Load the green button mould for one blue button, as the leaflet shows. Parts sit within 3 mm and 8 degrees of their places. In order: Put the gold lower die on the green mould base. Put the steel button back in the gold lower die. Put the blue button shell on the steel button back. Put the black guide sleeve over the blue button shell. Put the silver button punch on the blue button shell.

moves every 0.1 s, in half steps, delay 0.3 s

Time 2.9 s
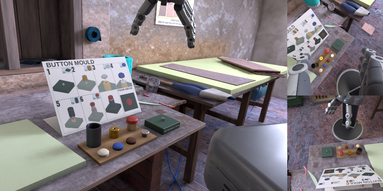C518 R515506419505584554599504485152t500408676i530590678m500590678r470590678e572413312

hold
Ri500503499r500503499
Ri500513494r500513494
Ri500520490r500520490
Ri500528482r500528482
Ri500522485r500522485
Ri500515489r500515489
Ri500508494r500508494
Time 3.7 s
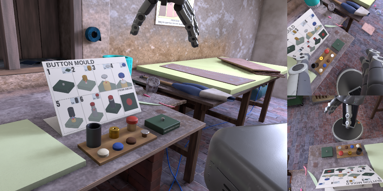C518 R515506419505584554599504485152t500408676i530609669m500590678r470609669e572413312

hold
Rt500501500m500499500
R496506501t500509500m500491500
R489518502t500512500m500488500
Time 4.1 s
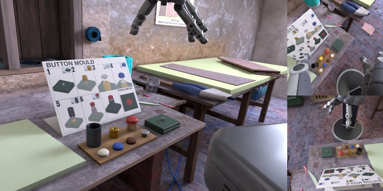C518 R515506419505584554599504485152t500407676i530624658m500590678r470624658e572413312

R481536504498500500500t500511500m500489500
R470554506496500499500t500509499m500490499
R461568510496500499500t500508499m500489499
R457576509494500499500t500507500m500489500
R455578508494500499500t500507500m500488500
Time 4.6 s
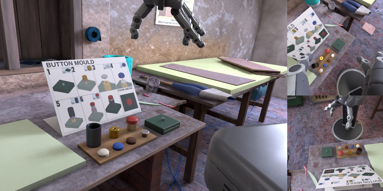C518 R512511420505585553599504485135t500419676i530624658m500578679r470624658e567414317

R455578508494500501500t500507500m500487500
R455580508494500501500t500507500m500488500
R457580507494500499500t500508500m500488500
R457580509492498498500t500508500m500488500
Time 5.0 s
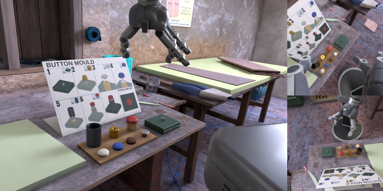C518 R502529422507587549599501484113t500427676i530624658m500564678r470624658e553417328

R459580509492498500500t500509500m500488500
R461580508494500501500t500510500m500488500
R461582508494500501500t500510500m500495500
R464582506494500501500t500510500m500495500
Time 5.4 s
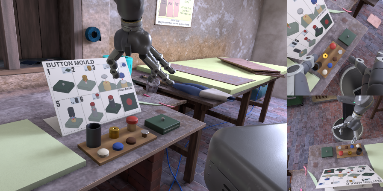C518 R492547424508590543599499484091t500435676i530624658m500549678r470624658e540425339

R466584507494500501500t500509500m500497500
R468584505494500499500t500511500e439554525
R472584506496500499500t500511500e430556511
R479574503t500502499m500496499e438550500
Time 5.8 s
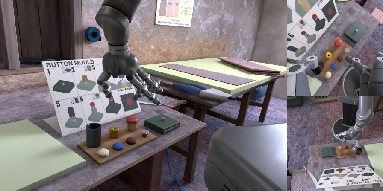C518 R484566426509592539599498483072t500446676i530624658m500541678r470624658e527436349

R489560502500498502500t500507498i500498501m500485497r500498501e453540498
R496540501t500502500i500501499m500498500r500501499e468528497
R498524502t500509499i500499500m500492499r500499500e479516495
R500512500t500503501i500503497m500508502r500503497e489508495
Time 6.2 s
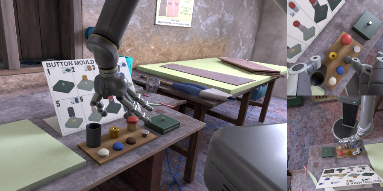C518 R478583427510593536599496483060t500454676i530624658m500538678r470624658e514447351

Ri500505496r500505496
Ri500505496m500507501r500505496
hold
Ri500504496r500504496
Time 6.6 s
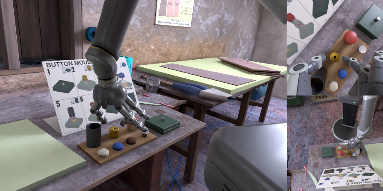C518 R478588427509593536599497484050t500460676i530619662m500533678r470619662e511449350

Ri500502498r500502498
hold
hold
R500510500
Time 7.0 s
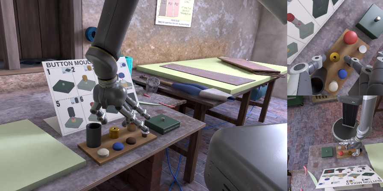C518 R478588427509593536599497484055t500459676i530624658m500538678r470624658e511449350

R500520498e486514497
R500528498e477522493
R500532500e475524494
R500528500e479522495
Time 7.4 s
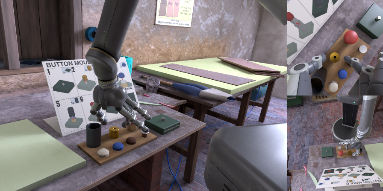C518 R478590427509593536599497484055t500459676i530625657m500538678r470625657e509451350

R502518500e484516496
R500508500
hold
hold
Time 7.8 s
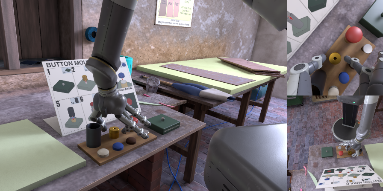C518 R478596426509593536599497484055t500459676i530625657m500538678r470625657e505455349

hold
R500500500t500509500m500491500
R500502500t500513500m500488500
Rt500513500m500488500e493504494
Rt500512500m500488500
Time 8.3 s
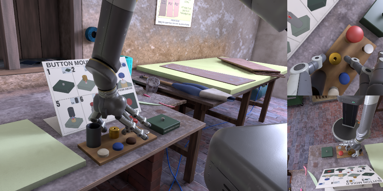C518 R478597427509593536599497484053t500460676i530625657m500537678r470625657e505456349

Rt500505498i500498501m500493498r500498501
Rt500510496i500494505m500483494r500494505
Rt500516493i500493506m500474489r500493506
Ri500492506r500492506
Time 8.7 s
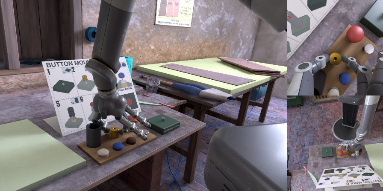C518 R478597427509593536599497484034t500471677i530624657m500528679r470624657e504456348

Rt500518494i500492506m500473490r500492506
R500496500i500492506r500492506
R500486500i500492505r500492505
R502472500i500492505r500492505
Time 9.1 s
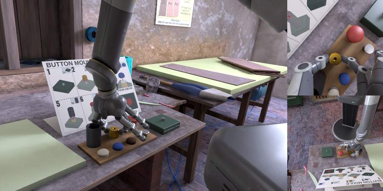C518 R478597427509593536599497484032t500471676i530615664m500526678r470615664e504456348

R509454506500498500500i500492505r500492505
R522438513500496500500i500492505r500492505
R543436528500494500500i500492505r500492505
R560444542500492500500i500493504r500493504
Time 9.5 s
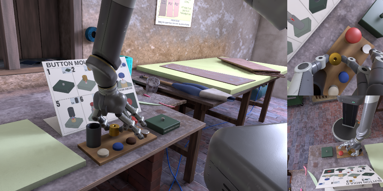C518 R479592427508593536599497484032t500471676i530606670m500526678r470606670e506452347

R574460552498492500500
R580474555500492500500
R582488555500490500500
R582494555500490500500
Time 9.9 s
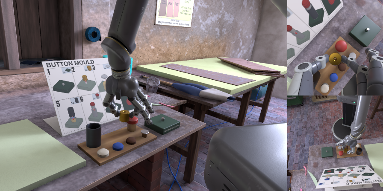C518 R491580436506593536599497490032t500471676i530598675m500526678r470598675e518443351

R583498558500492500500
R584500556500492500500
R580506553500492500500
R573514549500494500500
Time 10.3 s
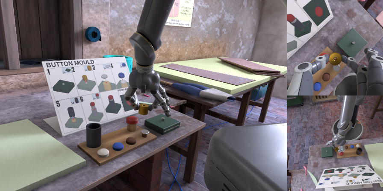C518 R509578448504593537600497497032t500471676i530597676m500526678r470597676e530441361

R553522537500496500500
R536524524500496500500
R518520510
R505514503
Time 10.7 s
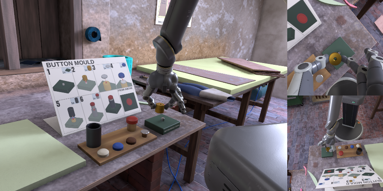C518 R525582459502593536600497502032t500471676i530597676m500526678r470597676e541443371

R500506500
hold
hold
hold
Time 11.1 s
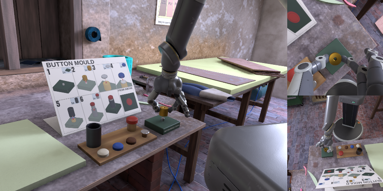C518 R527586461502593536600497503032t500471676i530597676m500526678r470597676e542446374

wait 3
R500504500
R498512500
R498516500
R500516500
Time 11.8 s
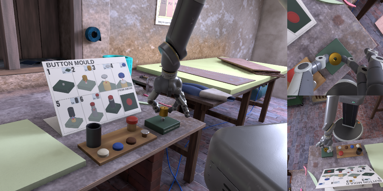C518 R527586461502593537600497503032t500471676i530597676m500526678r470597676e542446374

R502516498
R502516498
R500514500
R500510500
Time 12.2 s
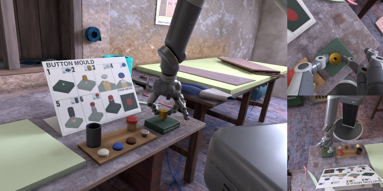C518 R527590461502593536600497503032t500471676i530597676m500526678r470597676e540448375

R500504498
R500500498
hold
hold
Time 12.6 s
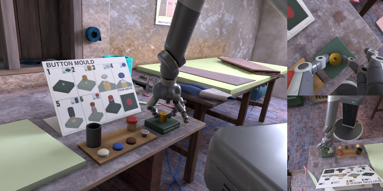C518 R527593461502593537600497503032t500471676i530597676m500526678r470597676e539450376

Rt500509498m500486496
Rt500501500m500499500
R500498500t500498500m500501500
R500496500t500497500m500502500
R500488500t500496500m500503500
R500478498t500495500i500508496m500505500r500508496
R498470498i500516491r500516491
R494466492i500516490r500516490e516476485
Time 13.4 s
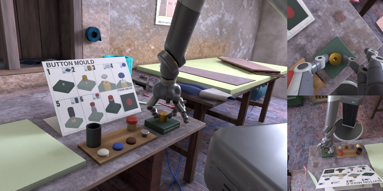C518 R527592461502593537600497503037t500468676i530597676m500529678r470597676e540449376

R480472471500498500500t500499500i500513491r500513491e506472475
R467478447500494502500i500509493e486472462
R453488428498492500500i500511491r500507495e472474453
R445496416498492500500r500507495
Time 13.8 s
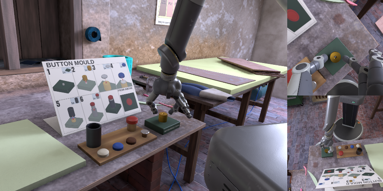C518 R526585459502593537600497503046t500464676i530612668m500534678r470612668e542444372

R445508416498492500500i500506495
R448518423498494500500r500505496
R462530442498496500500r500507494
R477536464498496500500
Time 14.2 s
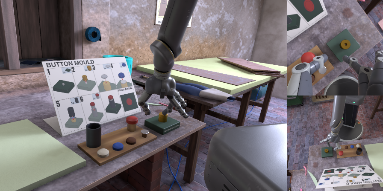C518 R515583442499593536600497509046t500464676i530623659m500534678r470617664e534439361

R489530483
R497518493r500502498
R500508498
hold
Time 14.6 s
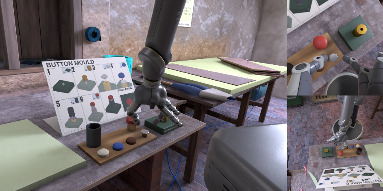C518 R508590431498594535599497513046t500464676i530625657m500534678r470623658e526442358

Rr500502498
Rr500503497
hold
hold
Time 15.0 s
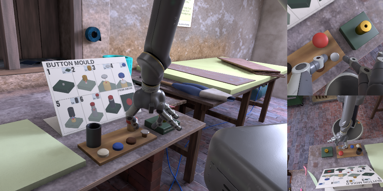C518 R508592431498594535599497513046t500464676i530625657m500534678r470622659e526442358

R500508500
R500514500
R500520502
R500524500
R500520500
R500514500
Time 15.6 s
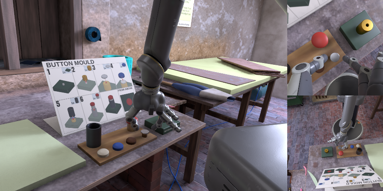C518 R508594431498594535599497513046t500464676i530625657m500534678r470622659e524444359

R500508500
hold
hold
Rt500505500m500495500r500503497
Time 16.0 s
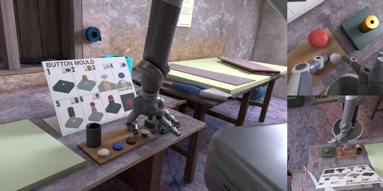C518 R508598431498594535599497513046t500464676i530625657m500534678r470622659e523447361

Rm500489500
Rt500506500m500494500
Rt500505500m500494500r500503497
Rt500505500m500497500
Rt500501499m500497499
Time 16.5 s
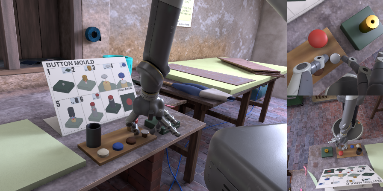C518 R508598431498594535599497513035t500468676i530625657m500526678r470622660e523447361

Rt500503499i500498502m500493498r500501499
Rt500504498i500494505m500491497r500497502
Rt500505499i500491508r500495504
Ri500491507r500495504
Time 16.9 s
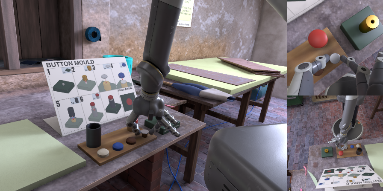C518 R508598431498594535599497513031t500471676i530624657m500525678r470621661e523447361

Rt500505499i500492506r500497502
Ri500493505
Ri500493505r500499500
R500498500
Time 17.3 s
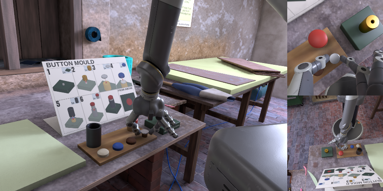C518 R508598431498594535599497513030t500471676i530614665m500524678r470612668e523447361

R500490500
R502478500500498500500
R502468502500494500500
R505460505500488500500
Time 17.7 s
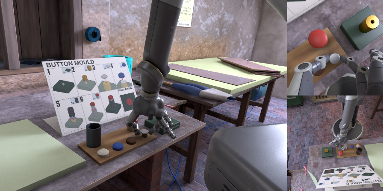C518 R508597431498594535599497513030t500471676i530608670m500524678r470606672e523446360

R511456517498480500500
R521456527498472500500
R527464537500466500500
R530476542500466500500
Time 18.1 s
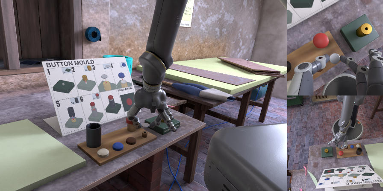C518 R509589433495594535597497522030t500471676i530608670m500524678r470605672e532440360

R531486546498466502500
R531492546498466502500e592510547
R531496546500466502500
R529500543500466502500
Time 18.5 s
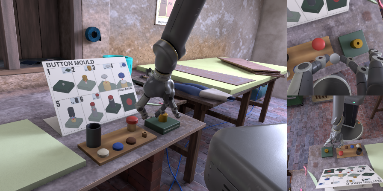C518 R515583441487594532588496547030t500471676i530607670m500524678r470605672e551438369

R534502549500468502500
R537500553500468502500
R532500548500472502500
R528502539500480502500
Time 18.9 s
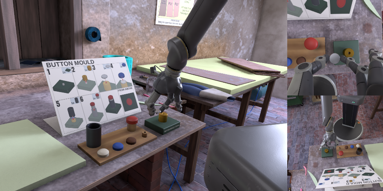C518 R522582452479594527573496568030t500471676i530607670m500524678r470605672e570443378

R519504525500490500500
R509506514
hold
hold
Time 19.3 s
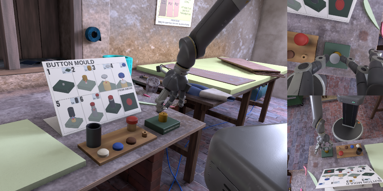C518 R528583460475594523562497578030t500471676i530607670m500524678r470605672e583449384

hold
hold
R500500500
hold
hold
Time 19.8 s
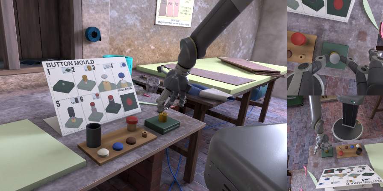C518 R528583461475594524562497578030t500471676i530607670m500524678r470605672e583450384

R500506500
R500512500
R500516502
R502516500
R502516500
R500512500
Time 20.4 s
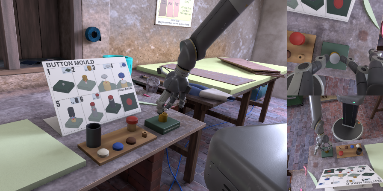C518 R528586461475594523562497578030t500471676i530607670m500524678r470605672e583451385

R500506500
hold
hold
Rt500502500m500497500
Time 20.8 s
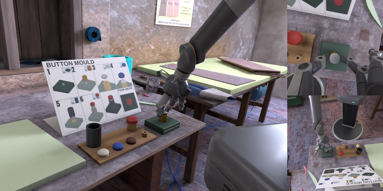C518 R528588461475594524562497578030t500471676i530607670m500524678r470605672e582453386

R500500500t500488505i500505496m500514505r500508494
Rt500461507i500510493m500532506r500515489
Rt500448503i500515488m500553503
Rt500447496i500512490m500551497r500513490
Rt500464493i500506495m500538494
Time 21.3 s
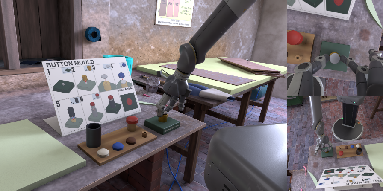C518 R528588461475594524562497578052t500461680i530611668m500536682r470608670e582453386

Rt500481494i500503497m500519494r500505496
Rt500492497r500505496
Rt500496498i500504496r500505496
R498494498500498500500t500506499m500493500r500505495
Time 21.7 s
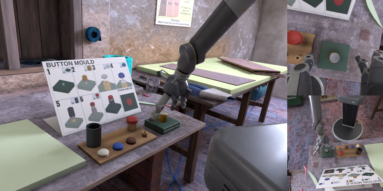C518 R528588461475594524562497578150t500412678i530619662m500586680r470617664e582453386

R494482492500494500500t500510499m500488500
R482476480500488498500t500511499m500488500
R466478460499482494500t500509499m500490499
R452484442500474492500t500508500m500489500
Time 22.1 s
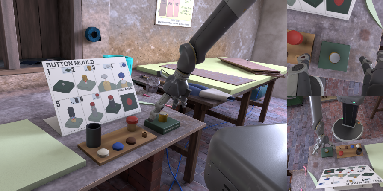C518 R528587461475594523561497579151t500412677i530624658m500586679r470621660e583452385

R445490434500468492500t500507500m500489500e476482486
R445496434498466489500t500507500m500488500e476488490
R447500437498466489500t500507500m500489500e471492493
R446500439498466489500t500507500m500489500
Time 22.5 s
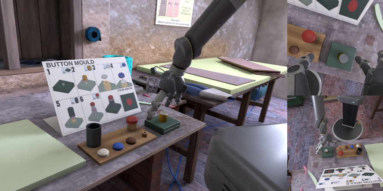C518 R519583451475595520547494588124t500423676i530624657m500571678r470619662e578447382

R450498442498466489500t500508500m500488500
R452500440498466489500t500508500m500488500
R450502440498466491500t500509500m500488497
R448502439498466491500t500509500m500488491
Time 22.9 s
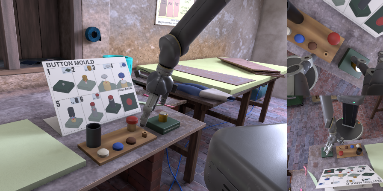C518 R508583437479597513521492597104t500431676i530624657m500558678r470619662e571444380

R448506439498466489500t500509499m500488485
R447516437498466489500t500510500m500489485
R445526434498468489500t500510500m500496493
R453536444498472491500t500511495m500497495
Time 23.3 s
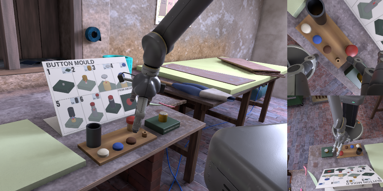C518 R496583423484598507494492600079t500440676i530624657m500542673r470619662e562444378

R470542462499480494500t500512490m500499498e464528514
R484538480500488498500t500512485e478524516
R494524492500494500500t500511486
R498512500t500506497i500498502m500496499r500504496
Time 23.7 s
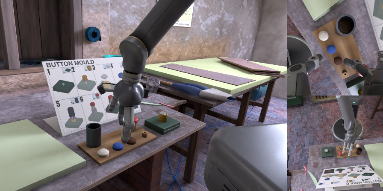C518 R486590410490599503471494596059t500452674i530624657m500534661r470619662e552449380

Rt500497503i500501500m500499500r500505495
Rt500499500m500501500
Rt500501495m500502500
Rt500500499i500499501m500499500
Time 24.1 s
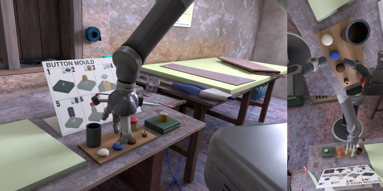C518 R484595408491600502467495594044t500464661i530624658m500532660r470619662e550451381

Rt500501501i500497502m500495499r500502498
Rt500501498i500502498m500500501r500506495
Rt500502497i500502498m500502500
Rr500507494
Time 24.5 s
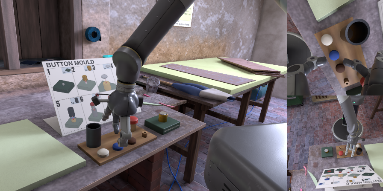C518 R484595409490600502467495594046t500463660i530623659m500532660r470619662e550451381

R500506498
R500514498
R500524500
R498530500
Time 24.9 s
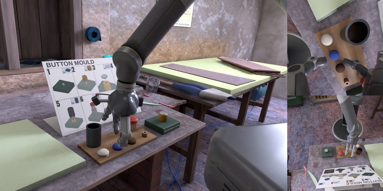C518 R484595408490600503467494594045t500465658i530624657m500533660r470624657e550451382

R500530500
R502522500
R500514500
hold
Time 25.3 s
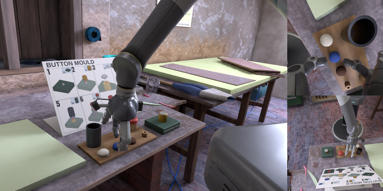C518 R484600408491600502467495594045t500465658i530624657m500533660r470625657e547455383

hold
hold
Rt500502500m500496501
Rt500510500m500488501
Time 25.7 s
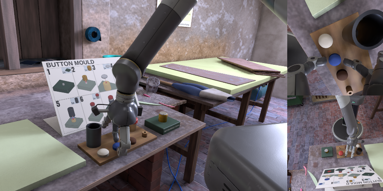C518 R484603408490600502467495594045t500465658i530624657m500533660r470625657e546456384

Rm500488500
Rt500502499m500499499
Rt500503499i500497503m500498498r500498502
Rt500503498i500493506m500497497r500493506
Rr500491508
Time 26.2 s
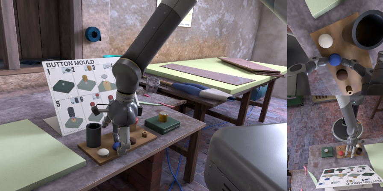C518 R484603408490600502467494594031t500471659i530624657m500525661r470625657e546456384

Rt500503499i500492506m500496499r500491507
Ri500492506r500493505
Ri500492506r500495503
Ri500492505
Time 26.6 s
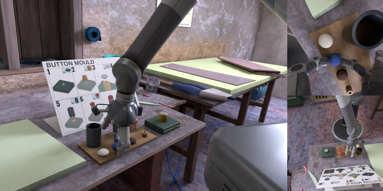C518 R484603408490600502467495594030t500472657i530618662m500525659r470618663e546456384

R500498500t500503499i500493504m500495498r500502498
R500488500
R502474500i500494503
R503452503i500494503r500505497
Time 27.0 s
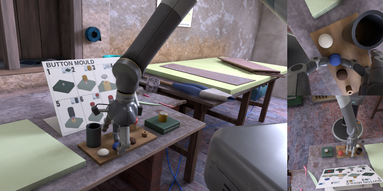C518 R484603408490600503467494594030t500472658i530609669m500525660r470608670e546455384

R507432506
R516422520500504500500
R527424535498508500500
R543448555498512500500
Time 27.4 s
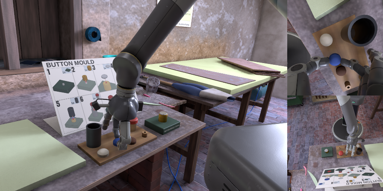C518 R485595409490599503467494594030t500472658i530602673m500525660r470606671e551449380

R556476570498516500500e547502511
R561494577498518500500e543514520
R564500580500520500500e537516519
R566502580500522500500e533516518
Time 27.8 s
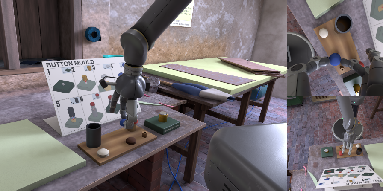C518 R492581418491599503474494596030t500472658i530601673m500525660r470610669e561444379

R566500580500522500500e531518519
R566500580500520500500e531518519
R566502580502520498500e527522518
R562504578502518498500
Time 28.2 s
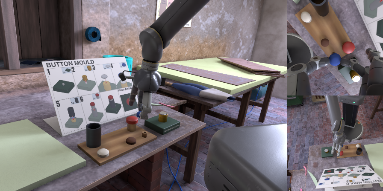C518 R507581436491600504490495599030t500472658i530600673m500525660r470610669e569448383

R559506575500516500500
R548512560500512500500
R534518540502508500500
R516518522502504500500
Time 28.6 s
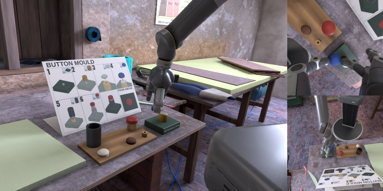C518 R521581454492600505504495600030t500472658i530600673m500525660r470610669e575454388

R506514510
R502508502
R500502500
hold
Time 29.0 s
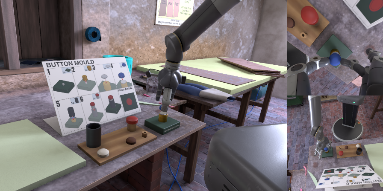C518 R527585461492600505510495599030t500472658i530600673m500525660r470610669e576459390

hold
hold
hold
hold
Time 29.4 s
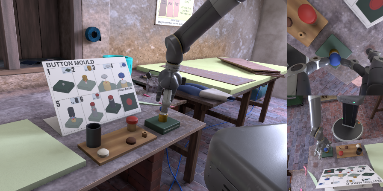C518 R527586462492600506510495599030t500472658i530600673m500525660r470610669e576459390

R500508498
R500516498
R500520498
R500516500
R500510500
hold
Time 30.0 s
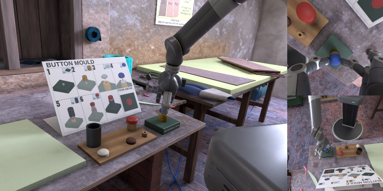C518 R528589462492600506510495599030t500472658i530600673m500525660r470610669e576460391

hold
Rt500501502i500501500m500497501r500502499
Rt500489512i500507496m500512512r500505496
Rt500462522i500516490m500538521r500509493
Rt500444518i500519487m500553518r500512491
Rt500448508i500518487m500548507r500510492
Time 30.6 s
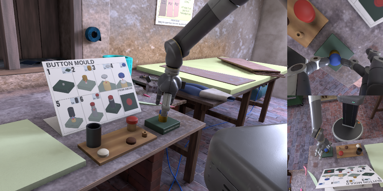C518 R528590462492600506509495599030t500472658i530601673m500525660r470610669e576461392

Rt500466498r500507494
Rt500484497m500515498
Rm500509498
Rt500496499
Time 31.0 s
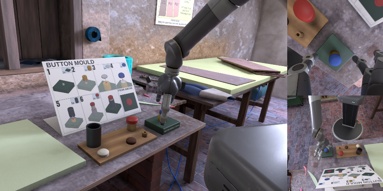C518 R528590461492600506509495599143t500415678i530623659m500582680r470623659e576461392

R498492500t500506499m500491499
R498480500500502500500t500510499m500489500
R488464491502504502500t500510499m500489500
R472452477501504504500t500509499m500489499
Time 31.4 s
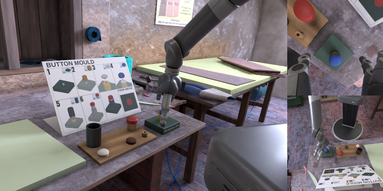C518 R528590461492600506510495599152t500409677i530624657m500590678r470624657e576460392

R455452461501504506500t500508500m500489500
R436464449500506508500t500508500m500489500
R423478440500508510500t500507500m500488500e484470478
R418490436502510511500t500507500m500488500e482476482
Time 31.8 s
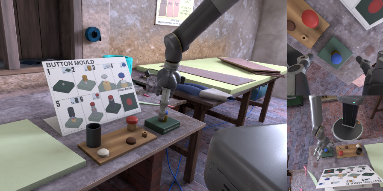C518 R523581458490599507512494599129t500421676i530624657m500574678r470625657e575453387

R420498435502510511500t500507500m500489500e473478482
R420500435501510513500t500508499m500488500
R420500435501510513500t500508499m500488500
R420500435501510513500t500509500m500488500
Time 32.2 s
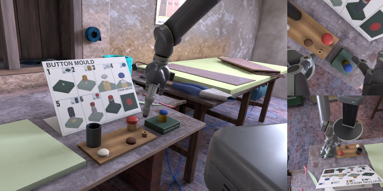C518 R506577445483598509520494598107t500429676i530624657m500560678r470625657e569447382

R420500435501510513500t500509500m500495500
R420500435501508513500t500510500m500496500
R422500437502508511500t500510500m500498500
R424500438500508508500t500510500
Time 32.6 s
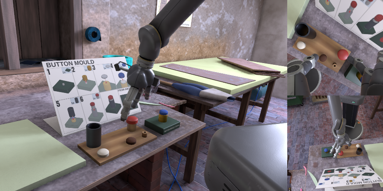C518 R488577430475596512528495596085t500438676i530624657m500546678r470625657e560442377

R432502446500506508500t500499500
R448506458501504506500t500502500i500498502m500493499r500499501
R465508472501502504500t500503500i500500499m500499500r500500499
R479510485
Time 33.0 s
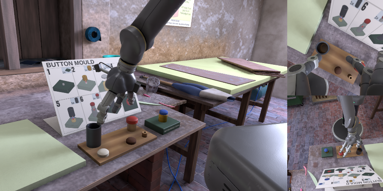C518 R468577415468594515535497594072t500449676i530624657m500544678r470625657e548440370

R491508494t500505500r500501499
Rt500501500m500501500
Rt500503499i500503497m500495499r500503498
Rt500503500i500503497m500501500r500504496
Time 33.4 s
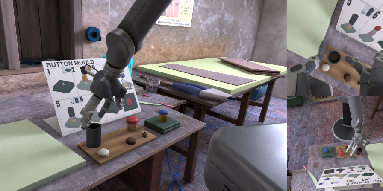C518 R463579411467593516536497593069t500450676i530621661m500542678r470621660e543440368

Ri500503497r500502498
Ri500503497
Ri500503497
hold
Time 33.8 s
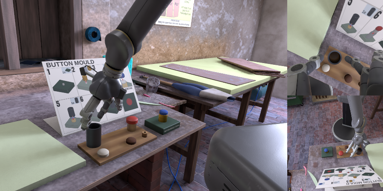C518 R463579411467593516536497593065t500453676i530618663m500541678r470623658e543440369

hold
R500510500
R500522500i500506495
R500532500
R502534500
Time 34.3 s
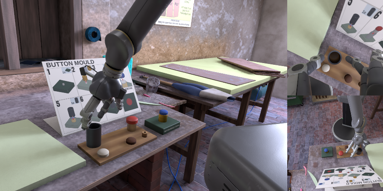C518 R463580411467593516536497593066t500454676i530616665m500543678r470625657e542441369

R502530498i500505496
R500520500i500505496
R500510500i500505496
Ri500504496
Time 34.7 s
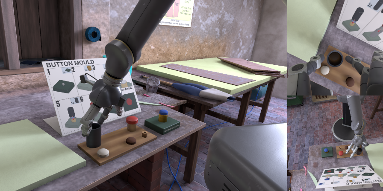C518 R463587411467593515536497593066t500454676i530619662m500543678r470625657e539445371

Ri500503497
hold
Rt500504500m500496500
R500502500t500512500m500488500
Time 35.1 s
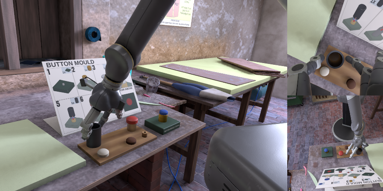C518 R463588411467593516536497593066t500454676i530623658m500543678r470625657e538445371

Rt500512500m500488500
Rt500512500m500488500
Rt500502499m500497499
Rt500508498i500496504m500486496r500495504
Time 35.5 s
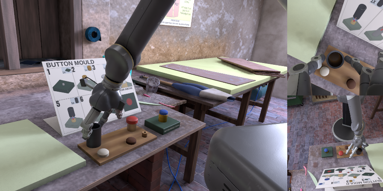C518 R463589411467593516536497593050t500462676i530624657m500535678r470625657e538445371

Rt500515495i500493506m500475491r500493506
Rt500519494i500493506m500471490r500493506
Ri500492506r500492506
R502486500t500520494i500492506m500470490r500492506
R504468501i500492506r500492506
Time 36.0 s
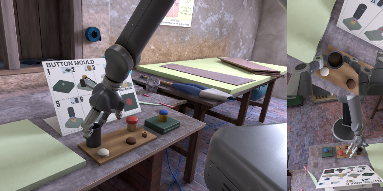C518 R463589411467593516536497593046t500464676i530620661m500533678r470620661e538446371

R510444508i500492505r500492505e541474493
R523424517500502500500i500492505r500492505e559466493
R545424535i500492505r500492505e573468496
R565434549500502500500i500492505r500492505e580476502
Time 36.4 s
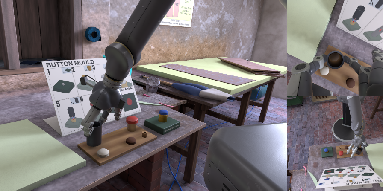C518 R463585411467593516536497593045t500464676i530611668m500533678r470611668e542442370

R577454560
R584470566500504500500
R587484567
R587492567500502502500
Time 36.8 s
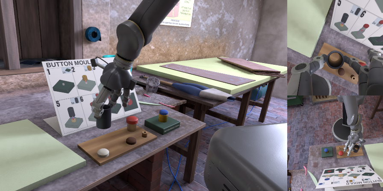C518 R475570420467593517537496593045t500464676i530602673m500533678r470602674e558436370

R587496567498504502500
R587498567
R586498564500504500500e561522520
R585498566
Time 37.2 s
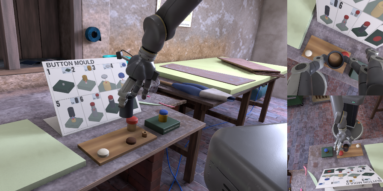C518 R494567435467593517540497592045t500464676i530600675m500533678r470599675e573438374

R585498566500504500500
R581498561
R567498550
R553500539502502498500
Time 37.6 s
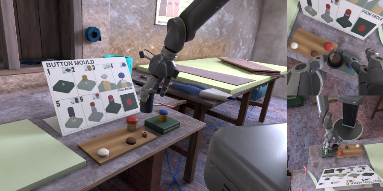C518 R513567450468593517542498591045t500464676i530600675m500533678r470599675e587443378

R534500524
R516502512
R507500506500500500500
hold
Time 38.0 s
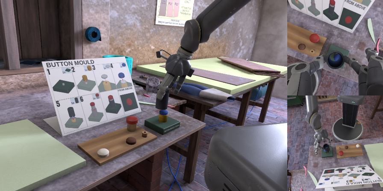C518 R527568460468593518543497590045t500464676i530600675m500533678r470599675e593447379

hold
hold
hold
hold
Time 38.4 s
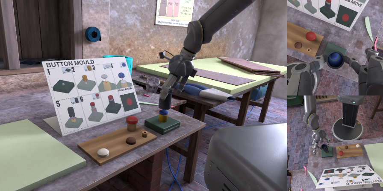C518 R528568461468593518543497590045t500464676i530600675m500533678r470599675e593447380

hold
R498506498
R498514500
R498518500
R500520500
R500520498
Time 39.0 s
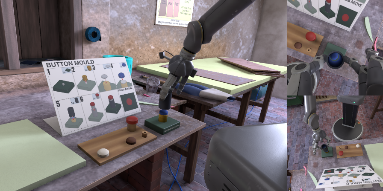C518 R528570461468593518543497590045t500464676i530600675m500533678r470599675e593448381

R500520498e506514510
R500520498
R502522498
R500526500
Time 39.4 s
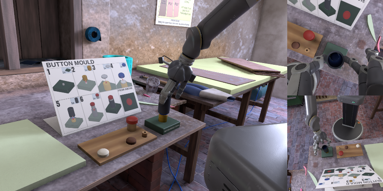C518 R528575461468593518543497590045t500464676i530600675m500533678r470599675e593451383

R500530500
R500526500
R502516500
hold
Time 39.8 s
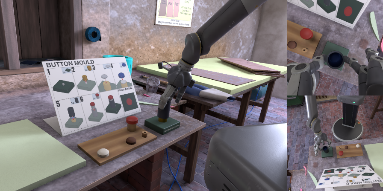C518 R528581461468593518543497590045t500464676i530600675m500533678r470599675e593455386

R500500498
hold
hold
Rt500515496m500477493
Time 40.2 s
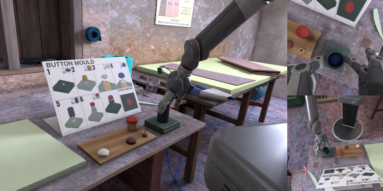C518 R528584461468593518543497590045t500464675i530600675m500533678r470599675e593456387

Rt500505499m500492498
R500498498t500499500m500501500
R500496498t500498500m500502500
R500488500t500496500m500502500
R500478500t500496500m500503500
R500472500t500493500i500512492m500506500r500512492
R498470500t500495500i500518488m500505500r500519488
R487468493i500519487m500503500r500519487
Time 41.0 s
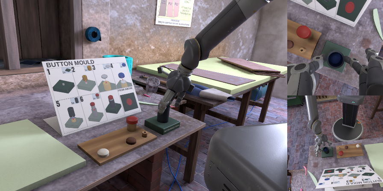C518 R528583461468593518543497590051t500462676i530600675m500537678r470599675e593454386

R469470483i500515489r500514490
R445480469500498500500i500509493
R425490459500496500500i500505495r500508493
R416496456500496500500r500505496
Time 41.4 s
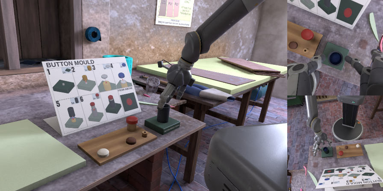C518 R526576460468593519543497590061t500457676i530617663m500541678r470617664e591450383

R416502454500496502500i500501499r500504496
R422514456500496502500i500505496e454500504
R429526461500496500500i500505496e453508508
R446534474
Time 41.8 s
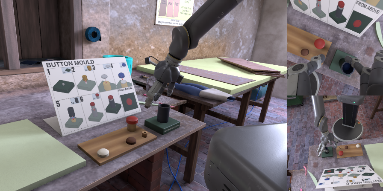C518 R509574451467593518541497591061t500457676i530620661m500541678r470623659e580446381

R471536483500498500500
R489528493
R498518498
hold
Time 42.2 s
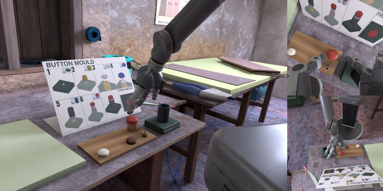C518 R495580444467593517539497592061t500457676i530624658m500541678r470625657e571449383

hold
R500500500
hold
hold
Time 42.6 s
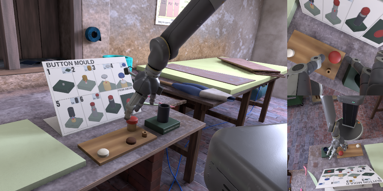C518 R495583443467593517538497592061t500457676i530623658m500541678r470625657e570450384

hold
R500508500
R500518500
R498526502
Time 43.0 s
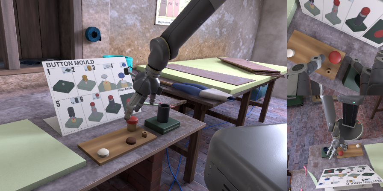C518 R495584443467593517538497592061t500457676i530623658m500541678r470625657e570450384

R500530502
R502528500
R500520498
hold
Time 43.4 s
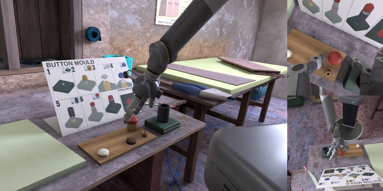C518 R495589443467593517538497592061t500457676i530623658m500541678r470625657e569453387

hold
R502500500
hold
Rt500504500m500496500
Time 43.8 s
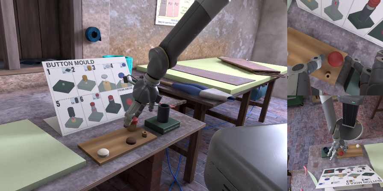C518 R495592443467593517538497592061t500457676i530623658m500541678r470625657e568454388

Rt500512500m500488500
R500502500
Rt500512500m500488500
Rt500501500i500501499m500498500r500500501
Rt500505498i500499501m500488496r500495504
Rt500511496i500495504m500478492r500493506
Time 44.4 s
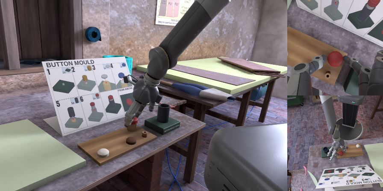C518 R495592443467593517538497592044t500465676i530623658m500533678r470625657e568455388

Rt500516495i500492507m500474491r500490508
R500496500i500491507m500476492r500493505
R500486500t500518495i500492506m500474492r500495503
R500468500i500492506r500498501
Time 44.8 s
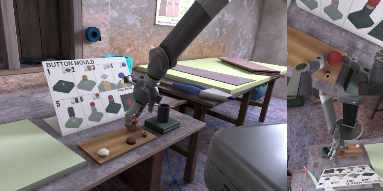C518 R495592443467593517538497592042t500465675i530620661m500531677r470617664e568455388

R503444503500504500500i500492505r500501499
R511420507500506500500
R524408512500508500500
R542410522500512500500t500517495i500496502r500505497
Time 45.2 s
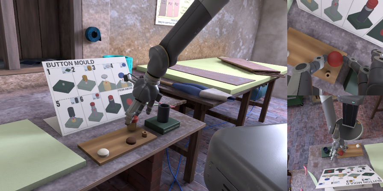C518 R495588443467593517539497592041t500466675i530611668m500531678r470604673e569451385

R564430533500512500500i500495503e551472473
R581454543500512500500
R591478549500512502500i500495502
R588492548500510502500
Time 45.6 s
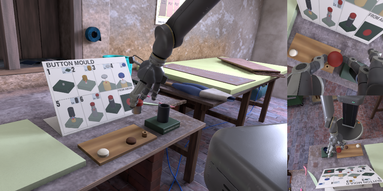C518 R502569447468593520546497589041t500466675i530604672m500531678r470604673e577441377

R575500539500508500500
R557502529i500496502
R535502518500502500500
R518502510
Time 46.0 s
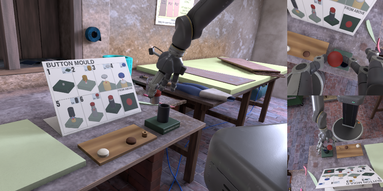C518 R521565458469592523553497585041t500466675i530598675m500531678r470608670e587442376

R507500504
hold
hold
hold
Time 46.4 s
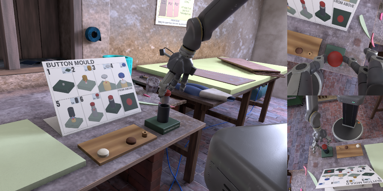C518 R528566461470593523554497584041t500466675i530595676m500531678r470608670e590444377

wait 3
R500506500
R500516500
R500520498
R500520498
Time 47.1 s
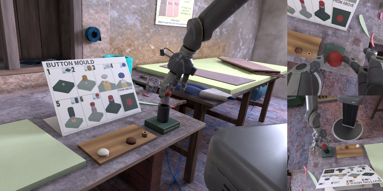C518 R528566461470593523554497584041t500466675i530595677m500531678r470608670e590444377

R500520498
R500520500
R500520500
R500516500
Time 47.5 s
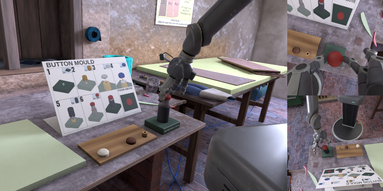C518 R528572461470593523554497584041t500466675i530595677m500531678r470608670e590446379

hold
R500500498
hold
hold
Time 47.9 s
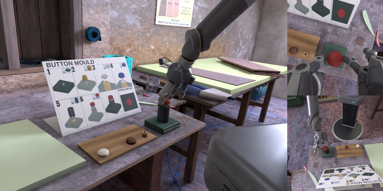C518 R528575461470593523554497584041t500466675i530595677m500531678r470608670e589448381

Rt500513497m500480494
Rt500504499m500493498
R500498500t500499500m500501500
R500494500t500498500m500502500
R500486500t500497500m500503500
R500474500t500496500m500503500
R500462498t500487500i500515492m500512500r500508494
R501452496t500480500i500522487m500520500r500511492e509478479
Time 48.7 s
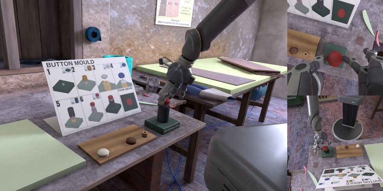C518 R528574461470593523554497584046t500464675i530595677m500533678r470608670e589447380

R505434485t500482500i500522486m500519500r500509493e512466464
R511420470i500515489r500505496e512454447
R512422458t500494500i500510492r500505496e512450439
R512436454498500500500i500507494r500506495e509456441
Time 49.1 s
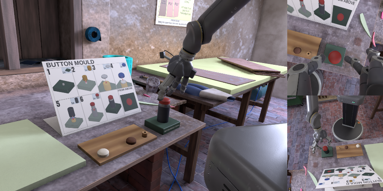C518 R528565460470592523555497584072t500451676i530610668m500547678r470614666e591441375

R510456463r500505495
R507472477i500503498r500505496
R505486489r500508493
Rr500509492
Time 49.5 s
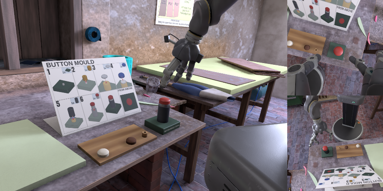C518 R531549451470593523555496584089t500443676i530623659m500555678r470618663e592431362

Rr500505496
Rr500502498
hold
hold
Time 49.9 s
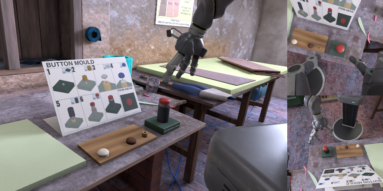C518 R532547449470593523555497584089t500443676i530625657m500555678r470623658e593430360

hold
hold
hold
hold
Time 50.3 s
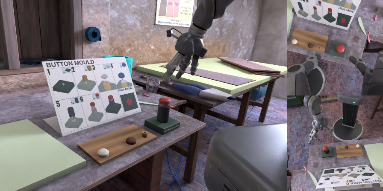C518 R532547449470593523555497584089t500443676i530625657m500555678r470625657e593430360

hold
hold
hold
hold
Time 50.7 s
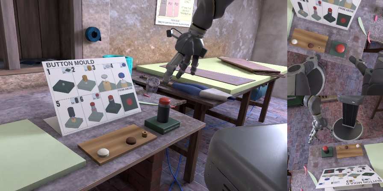C518 R532547449470593523555497584089t500443676i530625657m500555678r470625657e593430360

hold
hold
hold
hold
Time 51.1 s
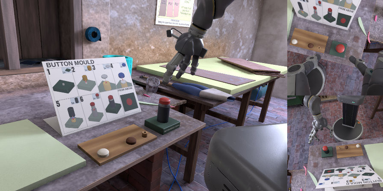C518 R532547449470593523555497584089t500443676i530625657m500555678r470625657e593430360

done
